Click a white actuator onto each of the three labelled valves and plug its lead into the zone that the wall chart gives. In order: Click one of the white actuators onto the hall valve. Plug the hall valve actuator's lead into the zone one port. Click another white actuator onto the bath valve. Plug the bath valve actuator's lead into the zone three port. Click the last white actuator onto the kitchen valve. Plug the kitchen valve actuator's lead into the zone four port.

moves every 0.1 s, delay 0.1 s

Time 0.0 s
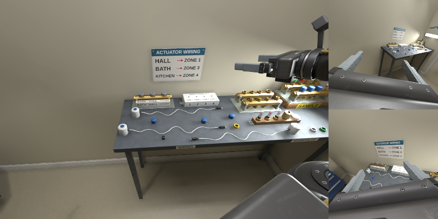C540 R570544362449529581585501553110e651526262 L347582275546507588588506453110e363587169

hold
R500498500 L500498500
R500493500e500493500 L500493500e500493500
R500486500e500486500 L500486500e500485500
R500479500e500479500 L500479500e500479500
R500475500e499476500 L500475500e499477500
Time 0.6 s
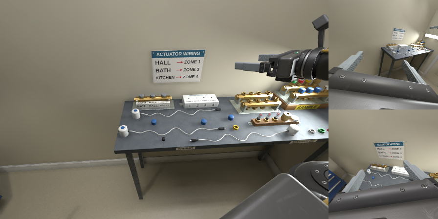C540 R570543362449529581585501553110e651527262 L347581275546507588588506453110e363588169

R500474500e499476499 L500473500e499477500
R500476500e500478499 L500476500e500479500
R500479500e500480500 L500479500e500480500
R500480500e500481500 L500481500e500480500
R500482500e500481500 L500482500e500481500
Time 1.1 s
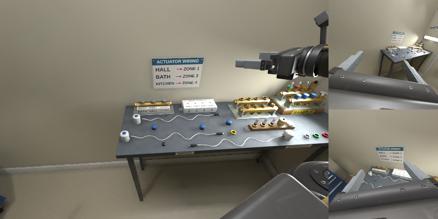C540 R570542362449529581585501553110e651525262 L347579275546507588588506453110e363587169

R500481500e500481500 L500481500e500481500
R501481500e500481500 L500481500e500481500
R501481500e501481500 L500481500e500481500
R500481500e500480500 L500480500e500480500
R500481500e500480500 L500480500e500480500
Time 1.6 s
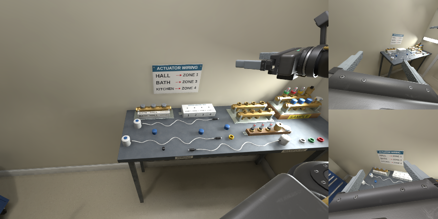C540 R570542362449529581585501553110e651526262 L347580275546507588588506453110e363587169

R500480500e500480500 L500481500e500480500
R500481500e501481501 L500482500e501481500
R500486500e501484501 L500486500e501482500
R500493500e501491501 L500493500e501489500
L501498500
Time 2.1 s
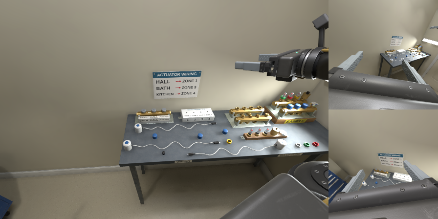C540 R570543362449529581585501553110e651526262 L347581275546507588588506453110e363587169

hold
L500499500
hold
hold
B502500498
B510500489
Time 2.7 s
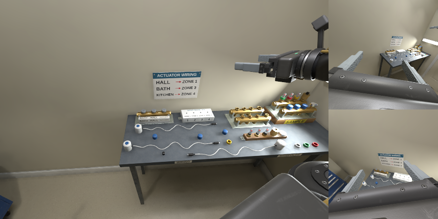C540 R570544362449529581585501553110e651526262 L347582275546507588588506453110e363587169

B523499475
R499501503 L499501504 B537499460
R498503507e499496497 L498503508 B549498450
R499503507e498494497 B557497441
Re498495497 L499501505 B562496434
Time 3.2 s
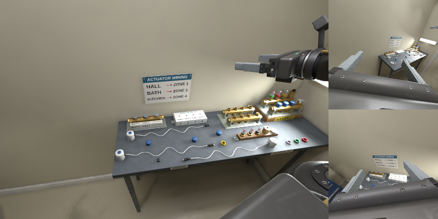C540 R570543362449528581585501553110e650525263 L347581275546507588588506453110e363587171

B564496434
L503498500 B561497438
B556497442
B548497448
B536498461
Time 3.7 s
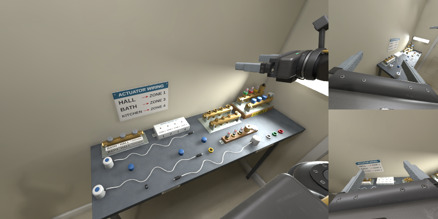C540 R571544362449529581585501553110e650524260 L347582275547507588588506453110e362587173

L501498496 B524499477
R502498495e501504503 B511499491
R500498495e502507506 L501498493
hold
hold
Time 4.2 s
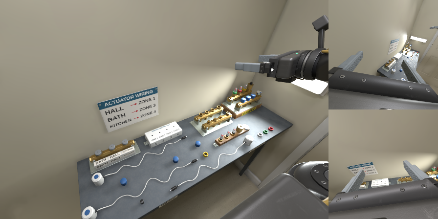C540 R570544362449529581585501553110e651525262 L347582275547507588588506453110e363587169

hold
hold
hold
hold
hold
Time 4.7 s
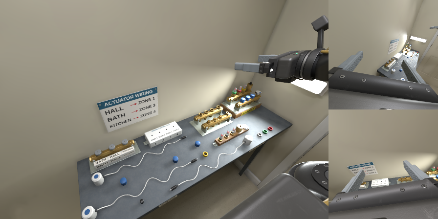C540 R570544362449529581585501553110e651526262 L347582275546507588588506453110e363587169

R497511502499498496460 L508504505497499500460 B500500500
R494525506497495491460 L517510513493498500460
R489544512494491485460 L530518523487496500460
R487557515492487481460 L540524530483494499467
R485564515491484479460 L546528533480492499500
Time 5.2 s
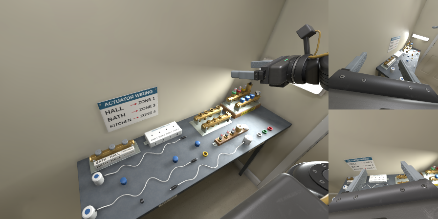C540 R568553365448538576581493558088e651526270 L354586280544515589589502455083e364589170

R485564514492483479460 L547530532480491499500
R484564513492482479472 L545532530480490500500e494507526
R484564513492481480500 L544535529481490500500
R484564513491481481500 L542538529481490500500
R485563514491481482500 L540540528481489500500
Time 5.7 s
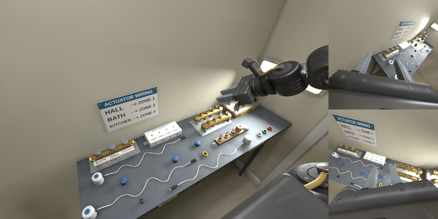C540 R559586372448567552553478582032e646536300 L377601296530545584595487472064e362594182

R485563514492480482500 L540543527481488501500e497509562
R484562514494479482500e458568554 L539544526481488501500e496498564
R482560514495479481500e453547549 L537545525482488501500e497489566
R481558514497480480500e451527545 L535545523483487501500e501485570
R481555514498481478500e449515543 L536547521483487502500e508484576
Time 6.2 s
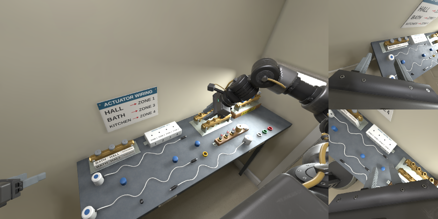C540 R551619379459588524513479597032e628568328 L397623310514571569599483498064e360596212

R482553515500483477500e445508541 L537547522483486502500e516481582
R483549517501484476500e442502538 L537546522483486503500e525478584
R483546517502485476500e438499534 L536545521484486503500e534476582
R482543516503486475500e432496532 L535542519485486504500e542477577
R483540516503486475500e427495527 L530537517487487504500e545480566
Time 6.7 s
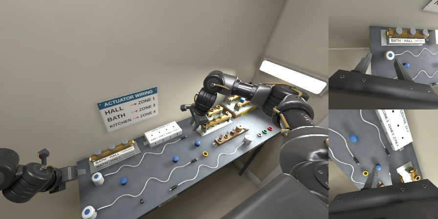C540 R541646386491599514474484595032e600572348 L416647322496588547596491526064e370586252

R483536515502487476500e424496520 L521527512490491503500e537484547
R484532514501489479500e424500513 L513517507494494502500e525489528
R488523510500492484500e439500506 L506508502e513494513
R492514507500494489500e456500502 L503502500499499500500
R497506504e478499501
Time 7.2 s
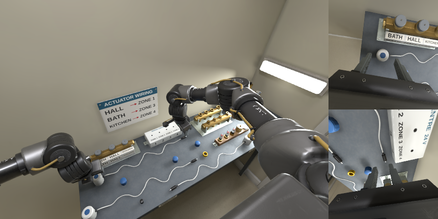C540 R533665393525595517450498587032e563571357 L426659328485593533591500541064e386579274

hold
hold
hold
hold
hold
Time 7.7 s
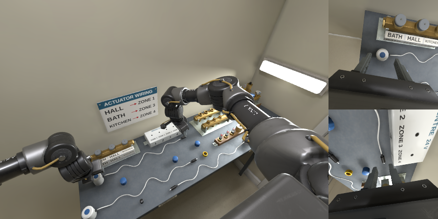C540 R532666394529594517448500586032e557571357 L426659328486594532591500541064e386578275

hold
L499508501e500500500
L498516503e501504499
L496525505e502512497
L496529505e503517496
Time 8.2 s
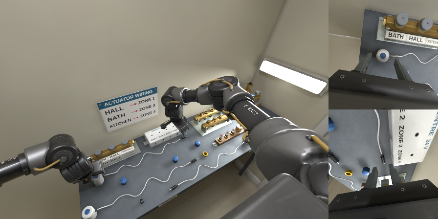C540 R532666394529594518448500586032e558571358 L425664329486594532591500540064e387581274

L497526503e503515496
L499517501
L500508500
hold
hold
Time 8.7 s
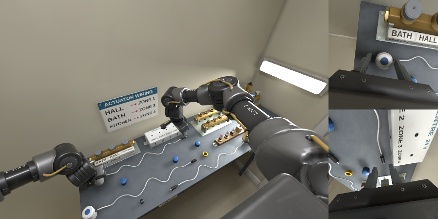C540 R532666394529594518448500586032e558571358 L424673330486594532591500540064e388586273

L500500500500500499460
L500500500500500500460
L500499500500500500460
L500499500500500500460
L500499500500500500490
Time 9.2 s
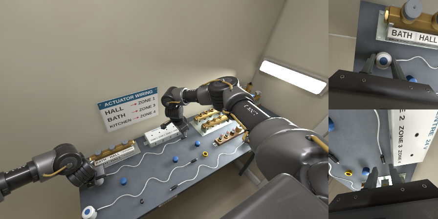C540 R532666394529594518448500586032e558571357 L425673330486594532591500540043e388586273

L500500500500500500490
L500500500500500500490
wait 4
L500490500
L500479500
L500464500500501500500
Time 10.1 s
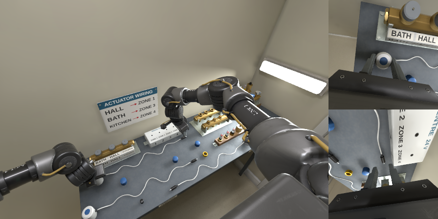C540 R532666394529594518448500586032e558571357 L424670330486594532591500540043e388583273

L501454500500502500500e493464508
L503448504500505500500e496447513
L506450508499508500500e502445514
L514464517498514500500e507463512
L522478526498520500500e512481512
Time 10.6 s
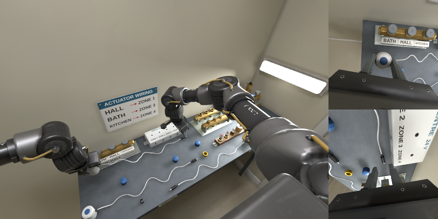C540 R532666394529594518448500586032e558571358 L426648332489594533595500532043e386565278

L525491532499524500500e514491512
L525496535501525499500e516502511
L523500537502525499500
L518503540502523500500
L505506542502516500500
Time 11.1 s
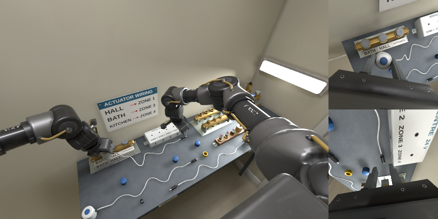C540 R532666394529594518448500586032e558571357 L438645350504594534600499490043e394561284

L493509540501508500500
L488508530
L490505519
L495502508
hold
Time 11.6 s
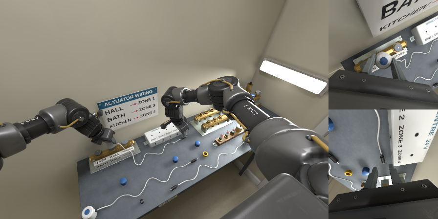C540 R532666394529594518448500586032e558571357 L436648365507594534598500479043e404563289

hold
hold
L499500500
hold
hold
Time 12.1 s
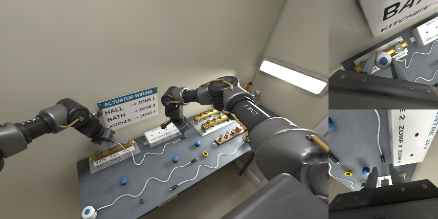C540 R532666394529594518448500586032e558571357 L435648365507594534598500480043e404564289

hold
L501506501
L501512502
L501514501
L499512500
L499511499
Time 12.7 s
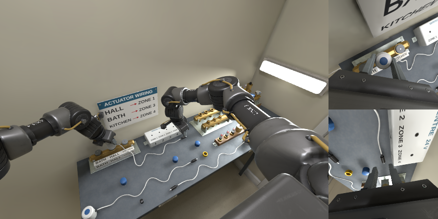C540 R532666394529594518448500586032e558571357 L436653366507594534598500480043e406566290

L500511500
L500512500
L500516500
L500520500
L499523500
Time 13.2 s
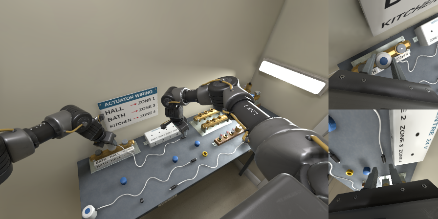C540 R532666395529594518448499586032e557571359 L435654367507593536598500480043e406568291

L499523500
hold
hold
L500517500
L500512500
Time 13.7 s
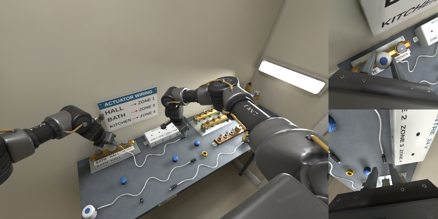C540 R532666395529594518448499586032e557571359 L435654367507593536598500480043e406569291

L500506500
L500502500
L500499500
L500497501
hold
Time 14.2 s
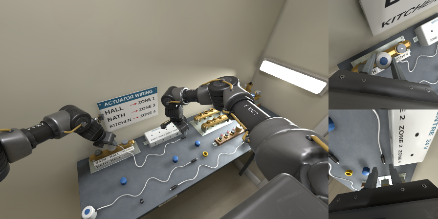C540 R532666394529594518448500586032e558571358 L436654366507593535598500480043e405568289

hold
hold
L500499500500500500500
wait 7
R502509501500501499500e495503499 L500500500500500500515
R503519502e491506498
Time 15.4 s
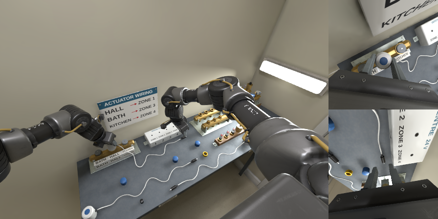C540 R532666394529594518448500586032e558571357 L436654366507593535598500480043e406568289

R504528503500502500500e489513497
R504530503501502500500
R503525502
R501517500 L500500499
R500508500
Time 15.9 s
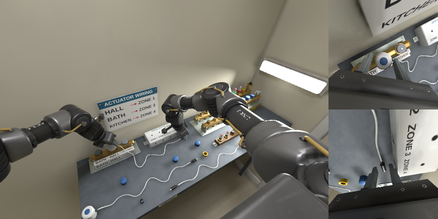C540 R534679395530594517451500587031e553578356 L436654366507593535598500480058e406568289

hold
hold
R500501500500500500468
hold
hold
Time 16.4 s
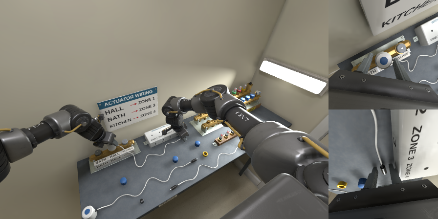C540 R534680395530594518451500587032e553578356 L435654366507593535598500480058e405568290

hold
hold
hold
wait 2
R500492500502502503500 L500490498
R500479501505505507500 L499480494500500500507
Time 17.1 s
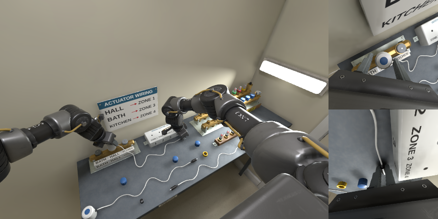C540 R534679395529594518451498587012e554578356 L436653365507593535598500480058e405567289

R500461503510509512500 L498475479499496500500
R499450502512512515500 L497481460499492500500
R496448500513514517500 L496493448499488500500
R491453499513515519500 L494507441498485499500
R484468496512514520500 L494515440498484499500
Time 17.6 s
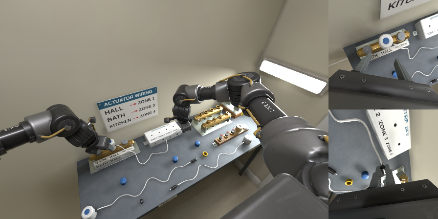C540 R532656396509594534475469592012e578565357 L434647346502594534600500495065e390564282

R478481494511514521500 L495516441498484499500
R473491491510514522500 L496516439498484500500
R471495489509513523500 L495515440498484500500e489502490
R470497488508512523500 L495515440499484500500e494492496
R470497488507512524500 L495515439499484500500e499489501
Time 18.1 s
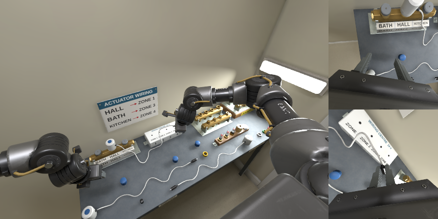C540 R520650392487586549509452587012e587567354 L431653318494594532598499520065e383568274

R469497488506511525500 L496514443499485500500e504491505
R470496488505511526500 L496513450499487500500e508493508
R469495488504510526500 L497509464499491501500
R469495488503509526500 L498507476499494501500
R469495488503508527500 L499504489
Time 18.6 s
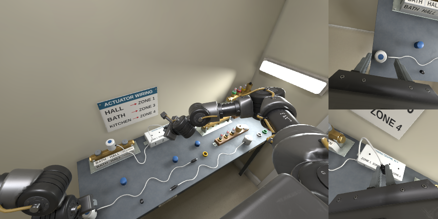C540 R505648386463570561547458577012e593576350 L429659294487594530591500541065e384564276

R470496489502507528500
R472501495501506527500
R473508504500505527500e489533490
R477520517500504525500e482533491 L500500500
R481529526500502521500
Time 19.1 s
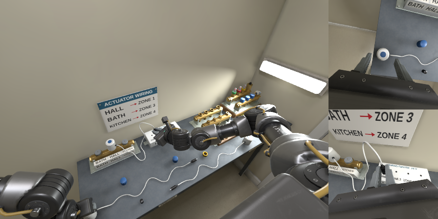C540 R490649384443547567570487570012e593591345 L429660293486594530591500542065e385565277

R487527524500501515500
R492519516500500509500
R496509508501500504500
hold
R500500500
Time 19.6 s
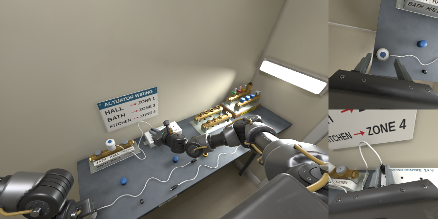C540 R485659393436535568573501568012e586602341 L429660293486595530591500542065e385565277

hold
hold
R499506500
R499512499
R499514499
R500512499
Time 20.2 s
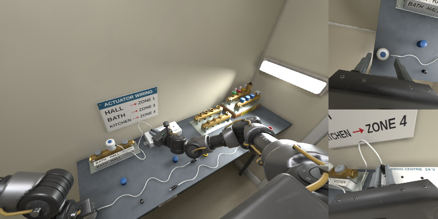C540 R485662393436535568573501568012e584604341 L429660293486595530591500542065e385565277

R500510500
R500512500
R500514500
R500517500
R499517500
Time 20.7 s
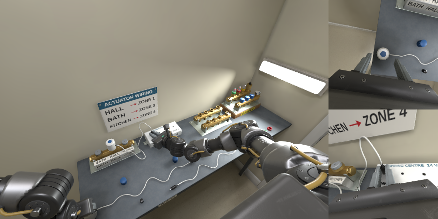C540 R485666394436534569573501568012e582607340 L429660293486594530591500542065e385566278

R500519500
R500520500
hold
R500520500497499496500
hold
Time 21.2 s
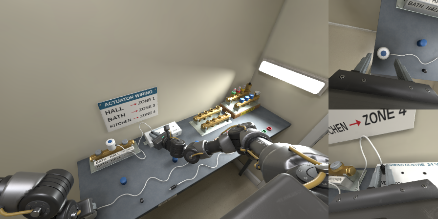C540 R485666394435531570573501568012e581609340 L429660293486594530591500542065e385566279

hold
R500515500
R500510500
R499505500 L499501503
R499501500
R499499500
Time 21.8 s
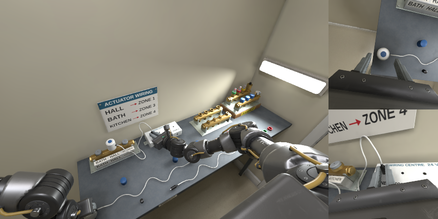C540 R485666393436533569573500568012e583607339 L429660293486594530591500542065e385565277

R500498500
hold
R500497499
hold
hold
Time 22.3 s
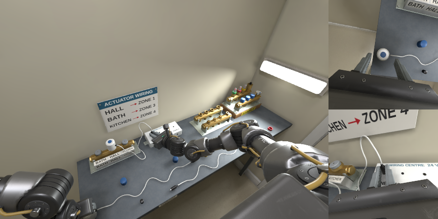C540 R485666392436536568573500569012e583606339 L429660292486595529591500542065e385565277

hold
R500499499500500500500
hold
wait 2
R501499499500500500520 L498514504500499500500
L496528508
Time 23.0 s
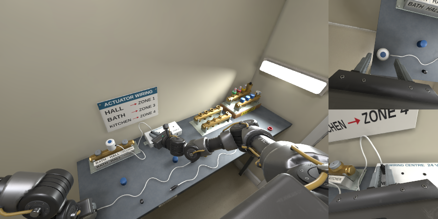C540 R485666393436536568573500569012e583606339 L429660292486595529591500542065e385565277

L496533506
L497528504
L499517501
R500501500
hold
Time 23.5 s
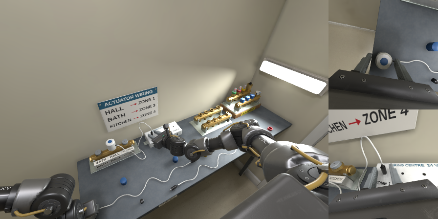C540 R486665393436536568573500569032e583606340 L428673295486595529590500543065e383577273

L500499500500500499460
L500500500500500499460
L500500500500500500460
L500500500500500500460
L500500500500500500490
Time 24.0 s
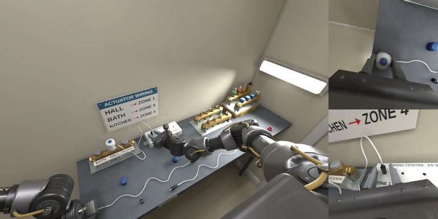C540 R485666393436536568573500569032e583606340 L428673295486595529590500543043e383577272

L500500500500500500490
L500500500500500500490
hold
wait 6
R508495492 L500489500
R516491484 L501477500
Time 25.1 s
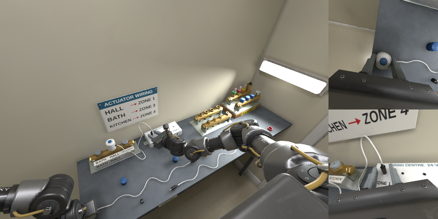C540 R485665392436536568573500569032e584606339 L428673295487595529590500543043e383576272

R529488473501499495500 L501461500500501500500e502466510
R536488467501498489500 L501450501500503500500e501454510
R534493472500496482500 L500447509499505500500e500446507
R526501480499494476500 L500452519499508500500e497450503
R521504487499493474500 L498467535499513500500
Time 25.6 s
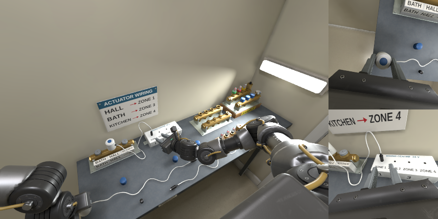C540 R499660380440545566570489571032e598598339 L428652297488595530592499540043e382558276

R520506488499492473500 L498482548499518500500
R521506487498490473500 L497494554499520500500
R522504487497490474500 L498497556500520500500
R524504486495489475500e498485507 L499500556501520500500e505502505
R524505486495488475500e488477515 L499500555502519500500e510501509
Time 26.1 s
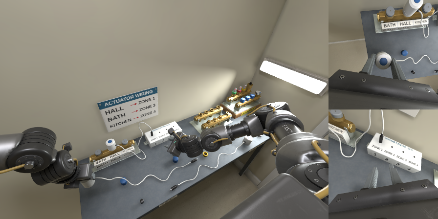C540 R510663373457570557547463580032e601586343 L427644320497595530599500511043e381551274

R525504486494487476500e487483513 L496501555502518500500e513503511
R524503488493487476500e476476518 L493503555502516500500e517505514
R523504486491487476500 L488507551501511500500
R523502487491486477500 L484509546501506500500
R524503485490485478500 L484509534501503500500
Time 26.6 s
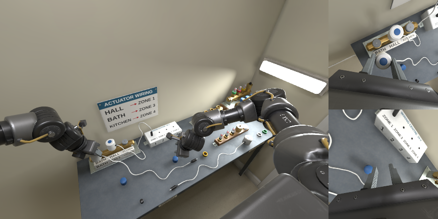C540 R523665365482590540506461592032e591575351 L424646350506595531598500481043e391554282

R524502485489484479500 L489506521
R524501485488484480500 L495503510
R523501485488484481500e478486509
R522501485487484482500e476484509
R519500487488486484500e477482509
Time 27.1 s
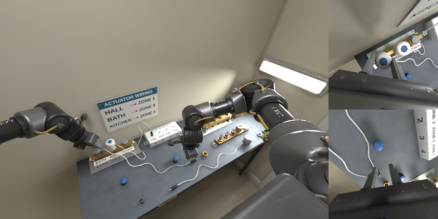C540 R535667358506598520469483593032e582568355 L420648358507595531598500479043e394556284

R514500490490490489500e481486506
R509500494493494493500e489491504
R505500497e495495502
R502499499499499499500e498500500
hold
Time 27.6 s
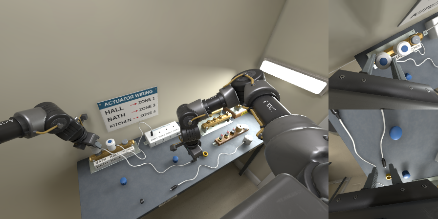C540 R541666354519598509455500589032e577564357 L420648358507595531598500479043e394556284

hold
hold
L500505500
L500511499
L500513499
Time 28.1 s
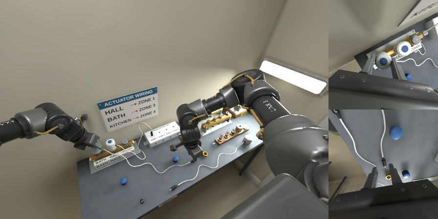C540 R541666354519598509455500589032e577565357 L420650358507595531598500479043e394556284

L500511500
L500510500
L499511500
L499511500
L499515500
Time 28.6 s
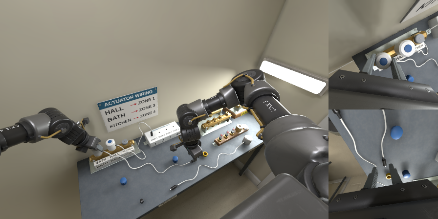C540 R541666355518598509455500589032e577565358 L420654358507594532598500479043e394560285

L499519500
L499522500
hold
L499522500
hold
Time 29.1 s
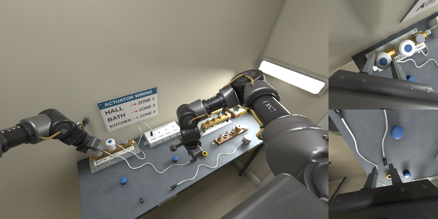C540 R540666355518598510455500589032e576565359 L419654359507594533598500479043e394561286

hold
L499516500
L499511500
L499506500
R499501502 L499502500
L499499500
L499498500
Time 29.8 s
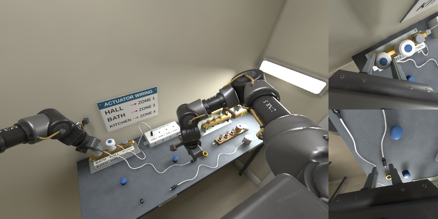C540 R541666354518598509455500589032e577565357 L420654358507594533598500479043e394560284

L499497500
hold
hold
L500499500500500500500
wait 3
R502509502500501500500 L500500499500500500515
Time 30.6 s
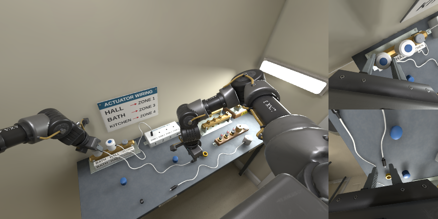C540 R541667354518598509455500589032e577565357 L420654358507594532598500479043e394560284

R505519503500502500500
R507527504500503500500
R506529504
R504524502500501500500
R502517500 L500500500
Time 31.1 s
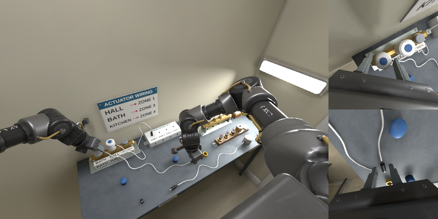C540 R543678356519598508458501591032e577571356 L420654357507594532598500479058e394560284

R500508500
hold
hold
R500502500500500500468
hold
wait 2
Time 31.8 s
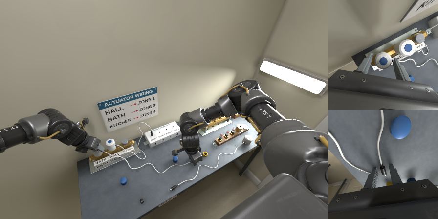C540 R544680356519598509458500591032e577574356 L420654358507594532598500479058e394560284

hold
hold
hold
hold
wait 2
R501492498502503502500 L499489498
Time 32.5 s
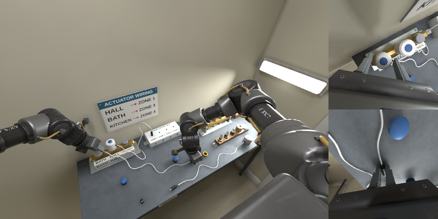C540 R543680357519598509458499591012e577574356 L420654358507594532598500479058e394560284

R500480499505506505500 L497479494500499500522
R499463502510509510500 L491471480500497500500
R499452503513512514500 L485471465499495500500
R496448505514515517500 L477478452499493500500
R493453508513515518500e538477489 L473489446500491500500
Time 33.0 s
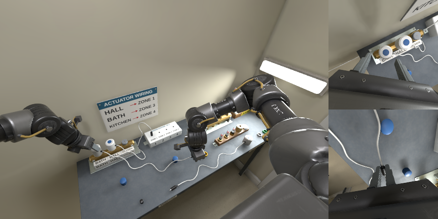C540 R543665357505597522474480594012e592564353 L416642348505595532599500484080e381551275

R488466514513515519500 L471496444500490500500
R484479519512514520500 L471496446499490499500
R480489522511514521500 L471496445499490499500e468492457
R479494524510513522500 L472496446499490500500
R477496525509512524500 L474496448500491500500
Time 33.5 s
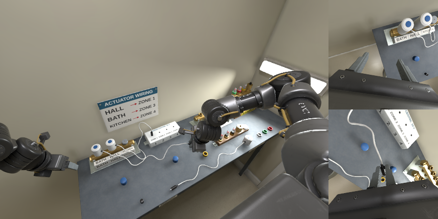C540 R537651364483590541505459591012e604562348 L403640323500595533600500500080e366548257

R478496525509512524500 L477497454500492500500
R478495525508511524500 L482497466499494500500
R478495525507510525500 L488498479499496500500
R478494526507509526500 L495500491
R479495526506509527500e500522494
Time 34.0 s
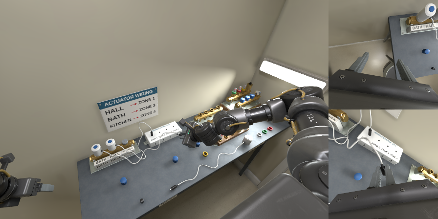C540 R525649377461571558542458580012e614571341 L392638303496595532599500512080e357547239

R479494525505508527500
R478495525505506527500
R478502527504505527500
R479510530503504527500
R482521532503503524500
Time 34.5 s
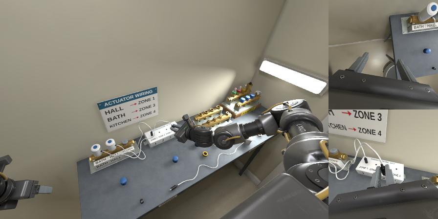C540 R514648392441541569569482570012e608587339 L392638302496595532599500513080e356547238

R484529532502502520500
R488526525501501514500
R492518516501500509500
R497509506501500504500
R499504501
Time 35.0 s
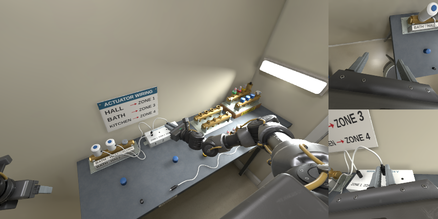C540 R508658404434522572573499568012e597600338 L392638301496595532599500513080e356547238

hold
hold
hold
R499505501
R498511501500500501500
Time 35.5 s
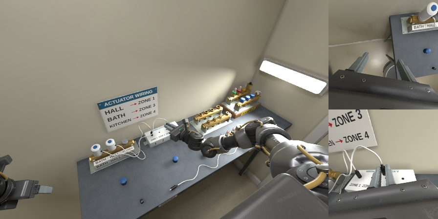C540 R507659404434521572574500568012e596601338 L392638301496595532599500513080e356547238

R499513500
R500511500
R500510500
R499511499
R499514499
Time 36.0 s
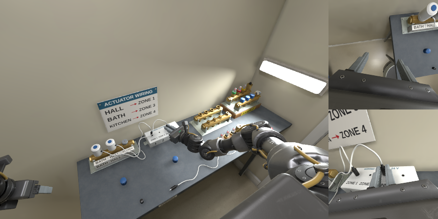C540 R507664405434520572574500568012e592605337 L392638302496595532599500513080e356547239

R499517499
R499520500
R499519499498499498500
hold
hold
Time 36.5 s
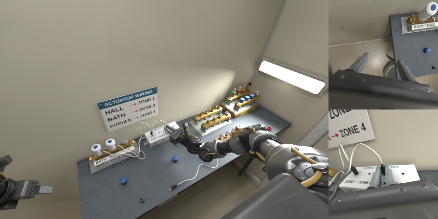C540 R507666406433517573574500567012e590609337 L392638302496595532599500513080e356547240

hold
hold
R499519499
R499517499
R499512499e500495504
R499508499
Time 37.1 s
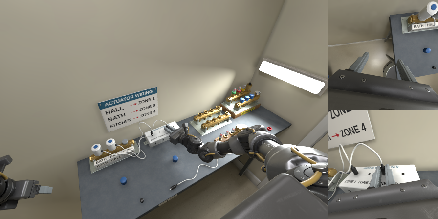C540 R507665406433516573574500567012e590609337 L392638302496595532599500513080e356547240

R499503499
R499500499
R499498499
hold
R499497499
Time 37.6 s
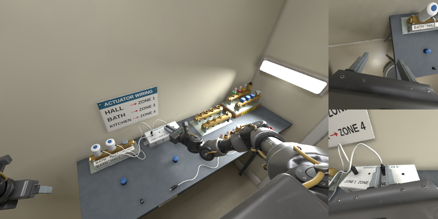C540 R507665405434521572573500568012e592605337 L392638301496595532599500513080e356547238

hold
hold
R500499499500500500500
hold
hold
hold
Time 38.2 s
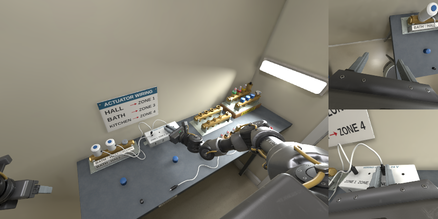C540 R507665405434521572573500568012e592605337 L392638301496595532599500513080e356547238

R500499499500500500520
hold
hold
hold
R503499497
R509496491500500501500
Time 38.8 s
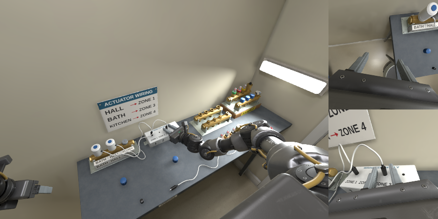C540 R507665405434521572573500568032e592605337 L392638302496595532599500513080e356547238

R520490482499500501532
R533485474498501499500
R545481472495502498500
R554483477489505497500
R559485484484507495500
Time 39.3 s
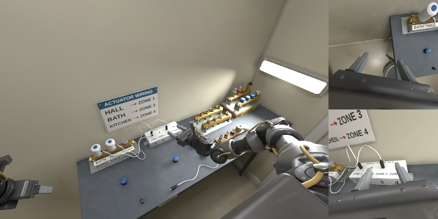C540 R520659395435525572575502567064e607598334 L392638301496595532599500513080e356547238

R562485488482508494500
R562486490483508494500
R565489490482509494500
R566492491482510494500
R567496492482511493500
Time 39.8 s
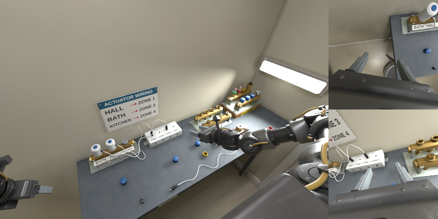C540 R554652388450554568585512552064e634569322 L392638301496595532599500513080e356547238

R567500494483511493500
R567504496483511493500
R568507497483511492500
R566510498484512492500
R567511499485513492500
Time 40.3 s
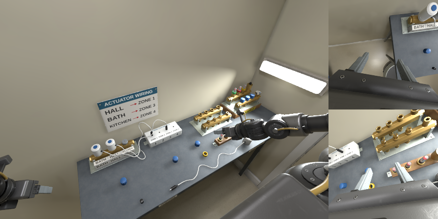C540 R589653385471577557594513530064e642557311 L392638302496595532599500513080e356547238

R567512499486513492500
R564511499487512492500
R560511498487512492500
R552509499489510492500
R536506499493507494500
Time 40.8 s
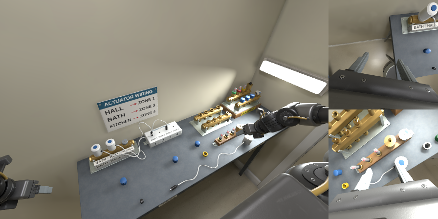C540 R621659385493591540600505506064e642556311 L392638302496595532599500513080e356547238

R520503500496504496500
R508502500
R502500500
hold
hold
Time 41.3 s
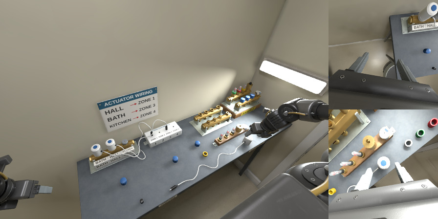C540 R629660384500593536600500501064e642556312 L392638301496595532599500513080e356547238

R500500500
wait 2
R500514506
R500527512500501500500
R500533511
R500527507
R500516502
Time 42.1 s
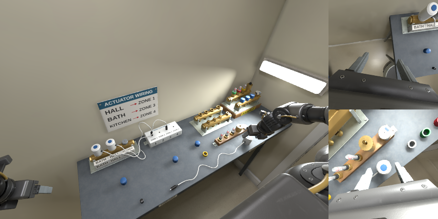C540 R629669388500594535600500500064e638562317 L392638301496595532599500513080e356547238

hold
R500499499
R500499500500500500460
R500500501500500500460
R500500500500500500460
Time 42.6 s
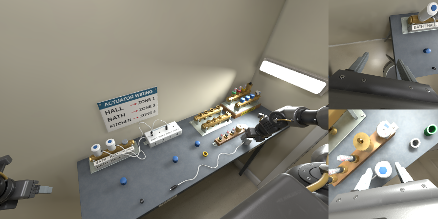C540 R629673389500593536600500500064e637564319 L392638302496595532599500513080e356547239

R500500500500500500460
R500499499500500500460
R500499499500500500490
R500499500500500500490
R500500500500500500490
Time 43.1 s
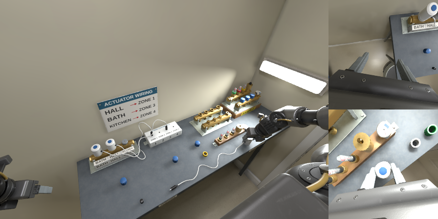C540 R629673388500593536600500500042e637564319 L392638301496595532599500513080e356547238

hold
hold
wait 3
R496489501500499500500
R491476502
R485458503500498500500
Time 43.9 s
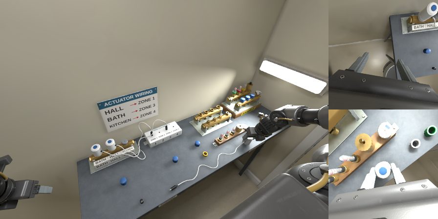C540 R628670388500593536600500501042e637564318 L392638301496595532599500513080e356547238

R480446503500497500500
R475441504500496500500
R471442505500495501500
R467446506500495501500
R464448506500494501500
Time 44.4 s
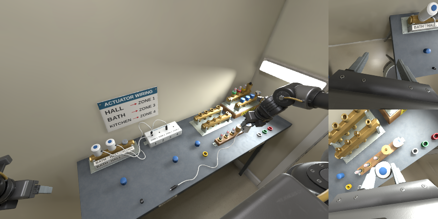C540 R617643391497593536600500507042e641555314 L392638302496595532599500513080e356547238

R462449506500493500500
R461449507500493500500
R459448507501493501500
R461451507501493501500
R469462505501495500500
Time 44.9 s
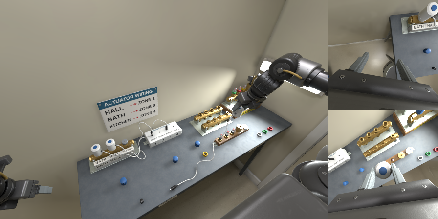C540 R598617394492593537598501519042e638554318 L392638301496595532599500513080e356547238

R478473504500496500500e489492514 Le501500500
R483480503500497501500e492486509 Le501500500
R485480503500497501500
R484480501501497500500
R480474503501497500500
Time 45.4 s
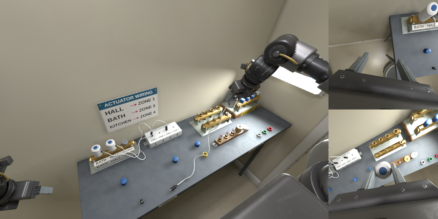C540 R587605396489592537597501525042e632551325 L392639301496595532599500513080e356548238

R475467504501496500500e488468509
R471461505501495500500e484462510
R467454505501494500500e480460511
R462449506501493501500e476456511
R459450505502493501500e473452508
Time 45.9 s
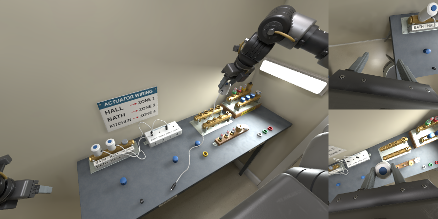C540 R573585398486592537594501534042e625535330 L392638301496595532599500513080e356547238

R457452504502493500500e471450504
R453458501502493500500e468456504
R447466497502492501500e466461504
R442479491501492501500e467469505
R441490487501492500500e468478508
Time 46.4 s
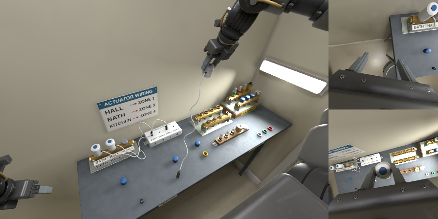C540 R548564398480590538589500546042e610511334 L392638301496595532599500513080e356547238

R440503482501492500500e469488511
R441511480501492501500e470494512
R442516479500492501500e468496513
R442517478500493501500e465501516
R442518478500493501500e462503516
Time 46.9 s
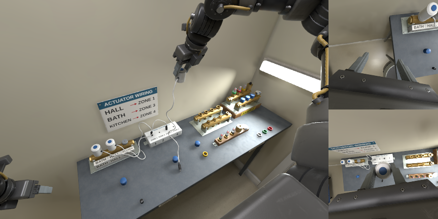C540 R518568389475590536582500558042e593504339 L392638301496595532599500513080e356547238

R443519478500493501500e459502514
R444521479500493500500e456502512
R445524480501494500500e454505511
R448530483500495500500e453510511
R452537486500495500500e454515511
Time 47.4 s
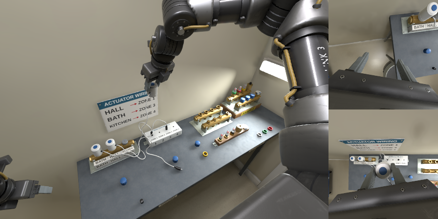C540 R489579378471590533575499566042e571505346 L392638301496595532599500513080e356547238

R457544490499496500500
R463549493499498500500
R469553497499499499500
R473556499499499499500
R476558500499500498500
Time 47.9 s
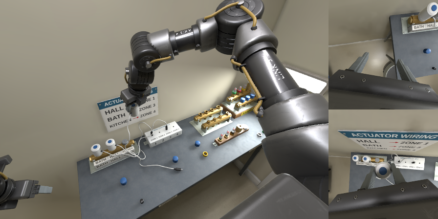C540 R468604374471591530571500570042e548517351 L392638301496595532599500513080e356547238

R476558500498500498500e465536503
R477557501
R477557501499500499500
R478556501499500498500
R480550501
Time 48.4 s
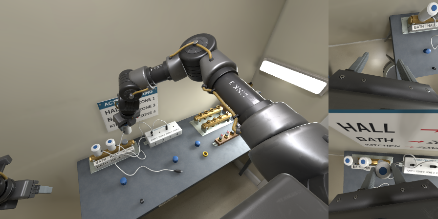C540 R456634374474593527571500570042e530538353 L392638301496595532599500513080e356547238

R486537502499500499500
R492523502
R497510501
R500503500
hold
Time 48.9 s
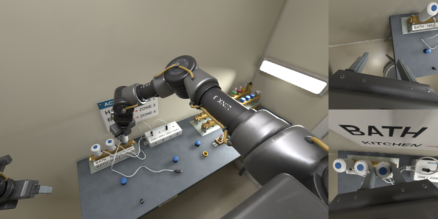C540 R450648374475593526571500570042e520551350 L392638301496595532599500513080e356547238

hold
hold
R501505500
R501510499
R501513499
R501511500
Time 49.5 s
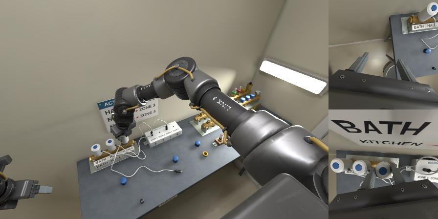C540 R450650374475593526571500570042e520553350 L392638301496595532599500513080e356547238

R501510500
R501510500
R501510500
R501515500
R501518500
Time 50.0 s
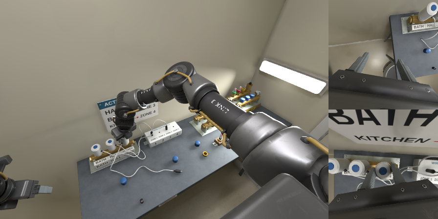C540 R450654375475593526571500570042e519556351 L392638302496595532599500513080e356547239

R501521500
hold
hold
hold
R502516500
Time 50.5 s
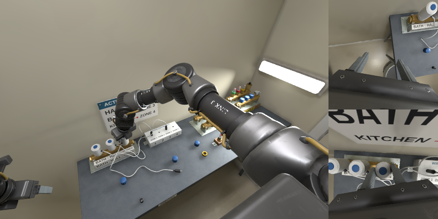C540 R449654375474593527571500570042e518557352 L391638302496595532599500513080e355547240

R502511500
R502505500
R502501500e496495499
R501498500e496496499
R501497500e497496499
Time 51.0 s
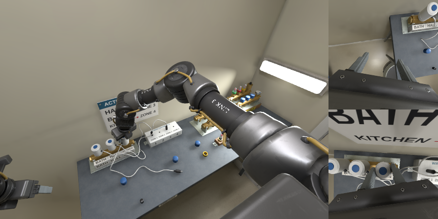C540 R450654374474593527571500570042e520555350 L392638302496595532599500513080e356547238

hold
R501496500
R501496500499501499500
hold
hold
R501499499500500500500
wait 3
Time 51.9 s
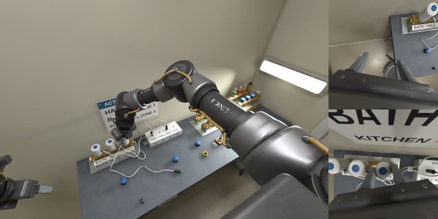C540 R450654374474593526571500570042e519555350 L392638301496595532599500513080e356547238

hold
R501499500
hold
hold
R501499500500500500515
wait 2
R500500499
hold
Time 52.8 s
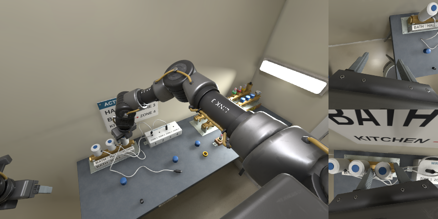C540 R450653374474593526571500570057e519555350 L392638302496595532599500513080e356547238

R501494498
R503482497499500499475
R514473491499498497500
R529470481499494493500
R544477472498490489500
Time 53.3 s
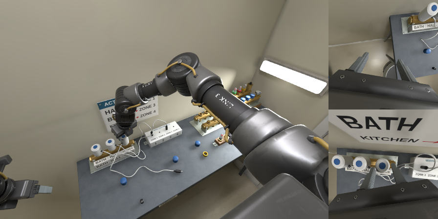C540 R456644370478594524569497573032e524546352 L392638301496595532599500513080e357547238

R553488467496487485500
R559500466494485483500e516481503
R559509469493484483500
R560517471492484483500e516507506
R559524474492484484500e515518507
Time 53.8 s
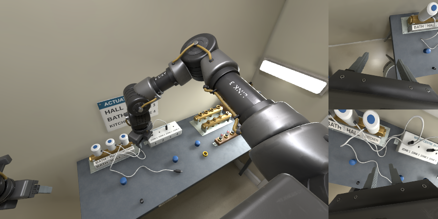C540 R481643356497599514548489587032e531538354 L392638302496595532599500513080e356547238

R557531476491484485500e517528508
R555535479491484485500e515533507
R551535481490485486500
R547533483491486488500
R538526486492490491500
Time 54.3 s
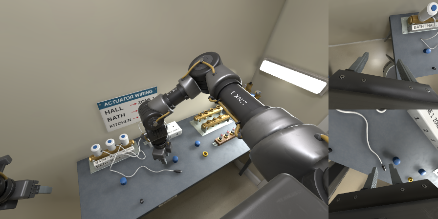C540 R508659345520598501520495598032e539551357 L392638301496595532599500513080e356547238

R526517490495493494500
R514509495497496496500e503512500
hold
hold
hold
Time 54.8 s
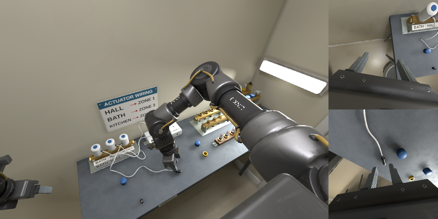C540 R518666341528596497511500599032e542559357 L392638301496595532599500513080e356547238

hold
R501501500
R503509500500499500500
R505519500500498500500
R506527500500497500500e505527498
R506530500500496501500e507532497
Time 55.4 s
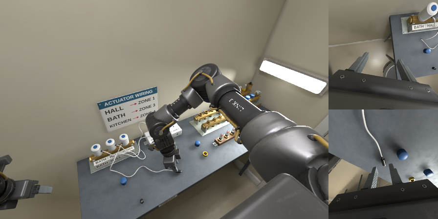C540 R519671341528596497509500600032e542564357 L392638302496595532599500513080e356547238

R505525500
R502516500
R500508500
hold
hold
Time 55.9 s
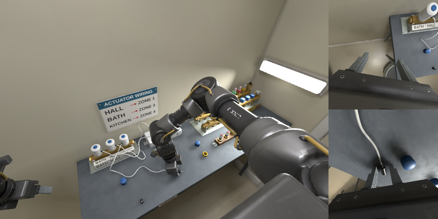C540 R521680342527596498506500600032e543572356 L392638302496595532599500513080e356547238

R500500499500500500467
hold
hold
hold
hold
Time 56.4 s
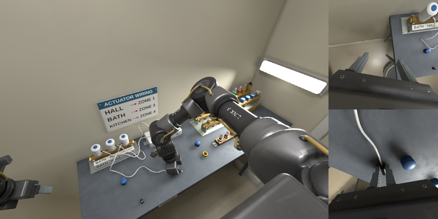C540 R521680341527596499506500600012e543571356 L392638301496595532599500513080e356547238

hold
hold
R503490502503502502500
R506477504506503505500
R509461506510505509500
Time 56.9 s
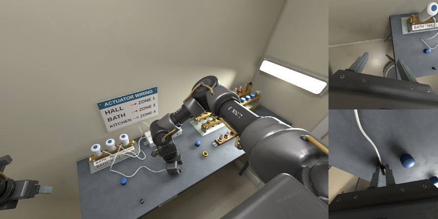C540 R522677342526597501508497600012e545571356 L392638301496595532599500513080e357547238

R512452508512506512500
R512449513514508514500
R511453519515509516500
R506466528516510519500
R501481535515509520500e556495493
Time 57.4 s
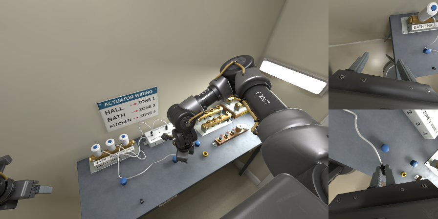C540 R526654349503598522523478595012e566554359 L392638302496595532599500513080e356547238

R498491540515509521500e558508488
R497495542515509523500e564515483
R497497543514509524500e567523476
R497496543513508525500
R497495543512507525500
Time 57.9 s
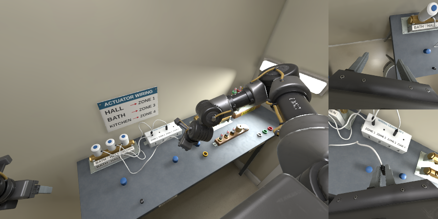C540 R525650369473584547549470582012e596557352 L392638301496595532599500513080e356547238

R498493544512507526500
R498493545512506526500
R498494544512505527500
R496500545511503527500
R494508545510502526500e486530501
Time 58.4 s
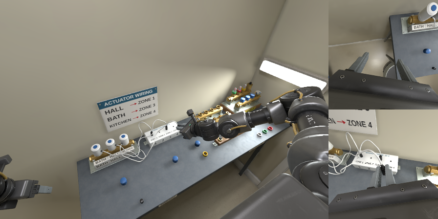C540 R524647391448556565569484570012e614570340 L392638302496595532599500513080e356547238

R490520542508501522500
R487528537506501518500
R488527526504500512500
R491519515503500508500
R495510506
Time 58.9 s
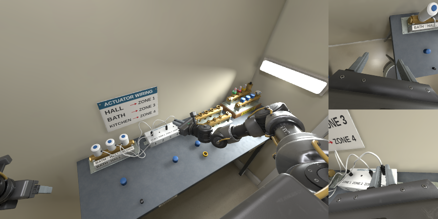C540 R520657409435530570573499568012e602588341 L392638301496595532599500513080e356547238

hold
hold
hold
hold
hold
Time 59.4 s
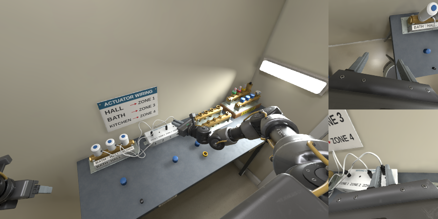C540 R519659410435528570573500568012e599592341 L392638301496595532599500513080e356547238

R499505500
R499510500
R499513500
R500512500
R499510500
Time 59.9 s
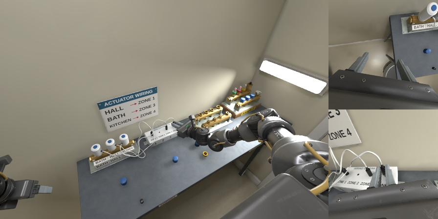C540 R518663411435528570573500568012e597595341 L392638301496595532599500513080e356547238

R499511500
R499514500
R499517500
R499520500
R499520500
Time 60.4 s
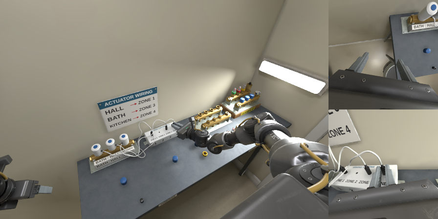C540 R518665412434525571574500568012e595598341 L392638302496595532599500513080e356547239

hold
hold
hold
R499514500
R499509499
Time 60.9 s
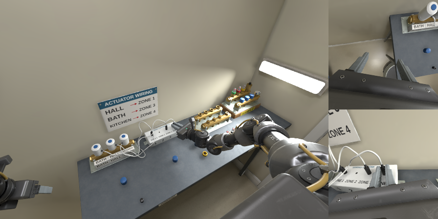C540 R518665412434523572574500568012e594600341 L392638302496595532599500513080e356547240

R499505499
R499501499
R499499499
R499497499
hold
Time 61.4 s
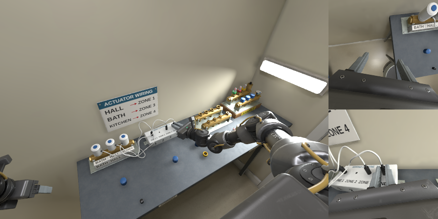C540 R518665410435527571574500568012e596597340 L392638301496595532599500513080e356547238

hold
hold
R500499499500500500500
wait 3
R500499499500500500520
hold
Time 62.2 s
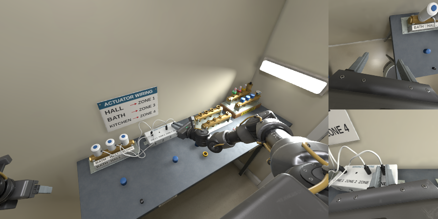C540 R518665410435528571573500568012e596597340 L392638301496595532599500513080e356547238

hold
hold
hold
hold
R503498497
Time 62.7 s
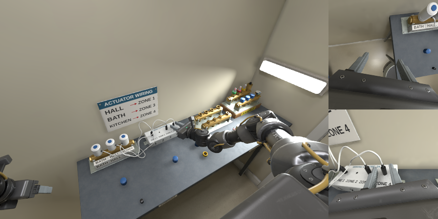C540 R518665410435528571573500568032e596597341 L392638301496595532599500513080e356547238

R509494490
R519488480500500500540
R530481469500500500540
R538474462500500500540
R540468461500500501529
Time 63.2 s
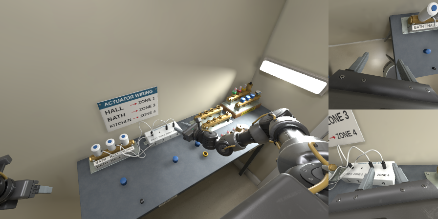C540 R528659401435528571574500568058e606592338 L392638301496595532599500513080e356547238

R540464462
R539462463
R538463464
R536465466
R531470471
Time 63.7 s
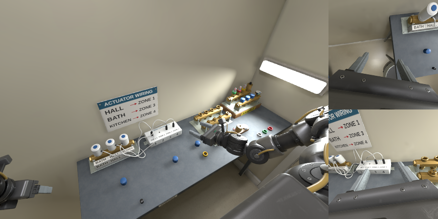C540 R548641382435528571574500567080e629575325 L392638301496595532599500513080e356547238

R522479480
R512488488
R505495495
R501499499500499500500
hold
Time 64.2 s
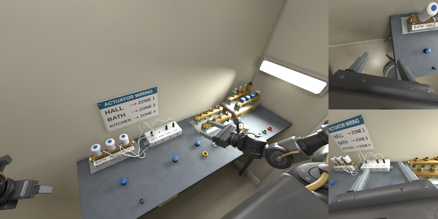C540 R556633374435528570573500568080e639565316 L392638301496595532599500513080e356547238

hold
hold
hold
hold
hold
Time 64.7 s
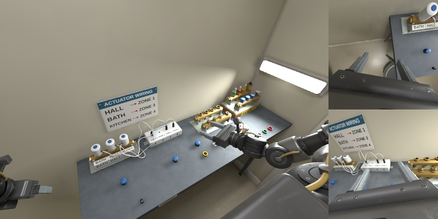C540 R556633374435528570573500568080e639565316 L392638301496595532599500513080e356547238

hold
hold
hold
hold
hold
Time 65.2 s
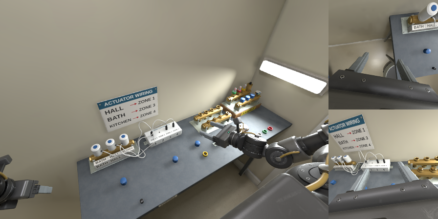C540 R556633374435528570573500568080e639565316 L392638301496595532599500513080e356547238

done
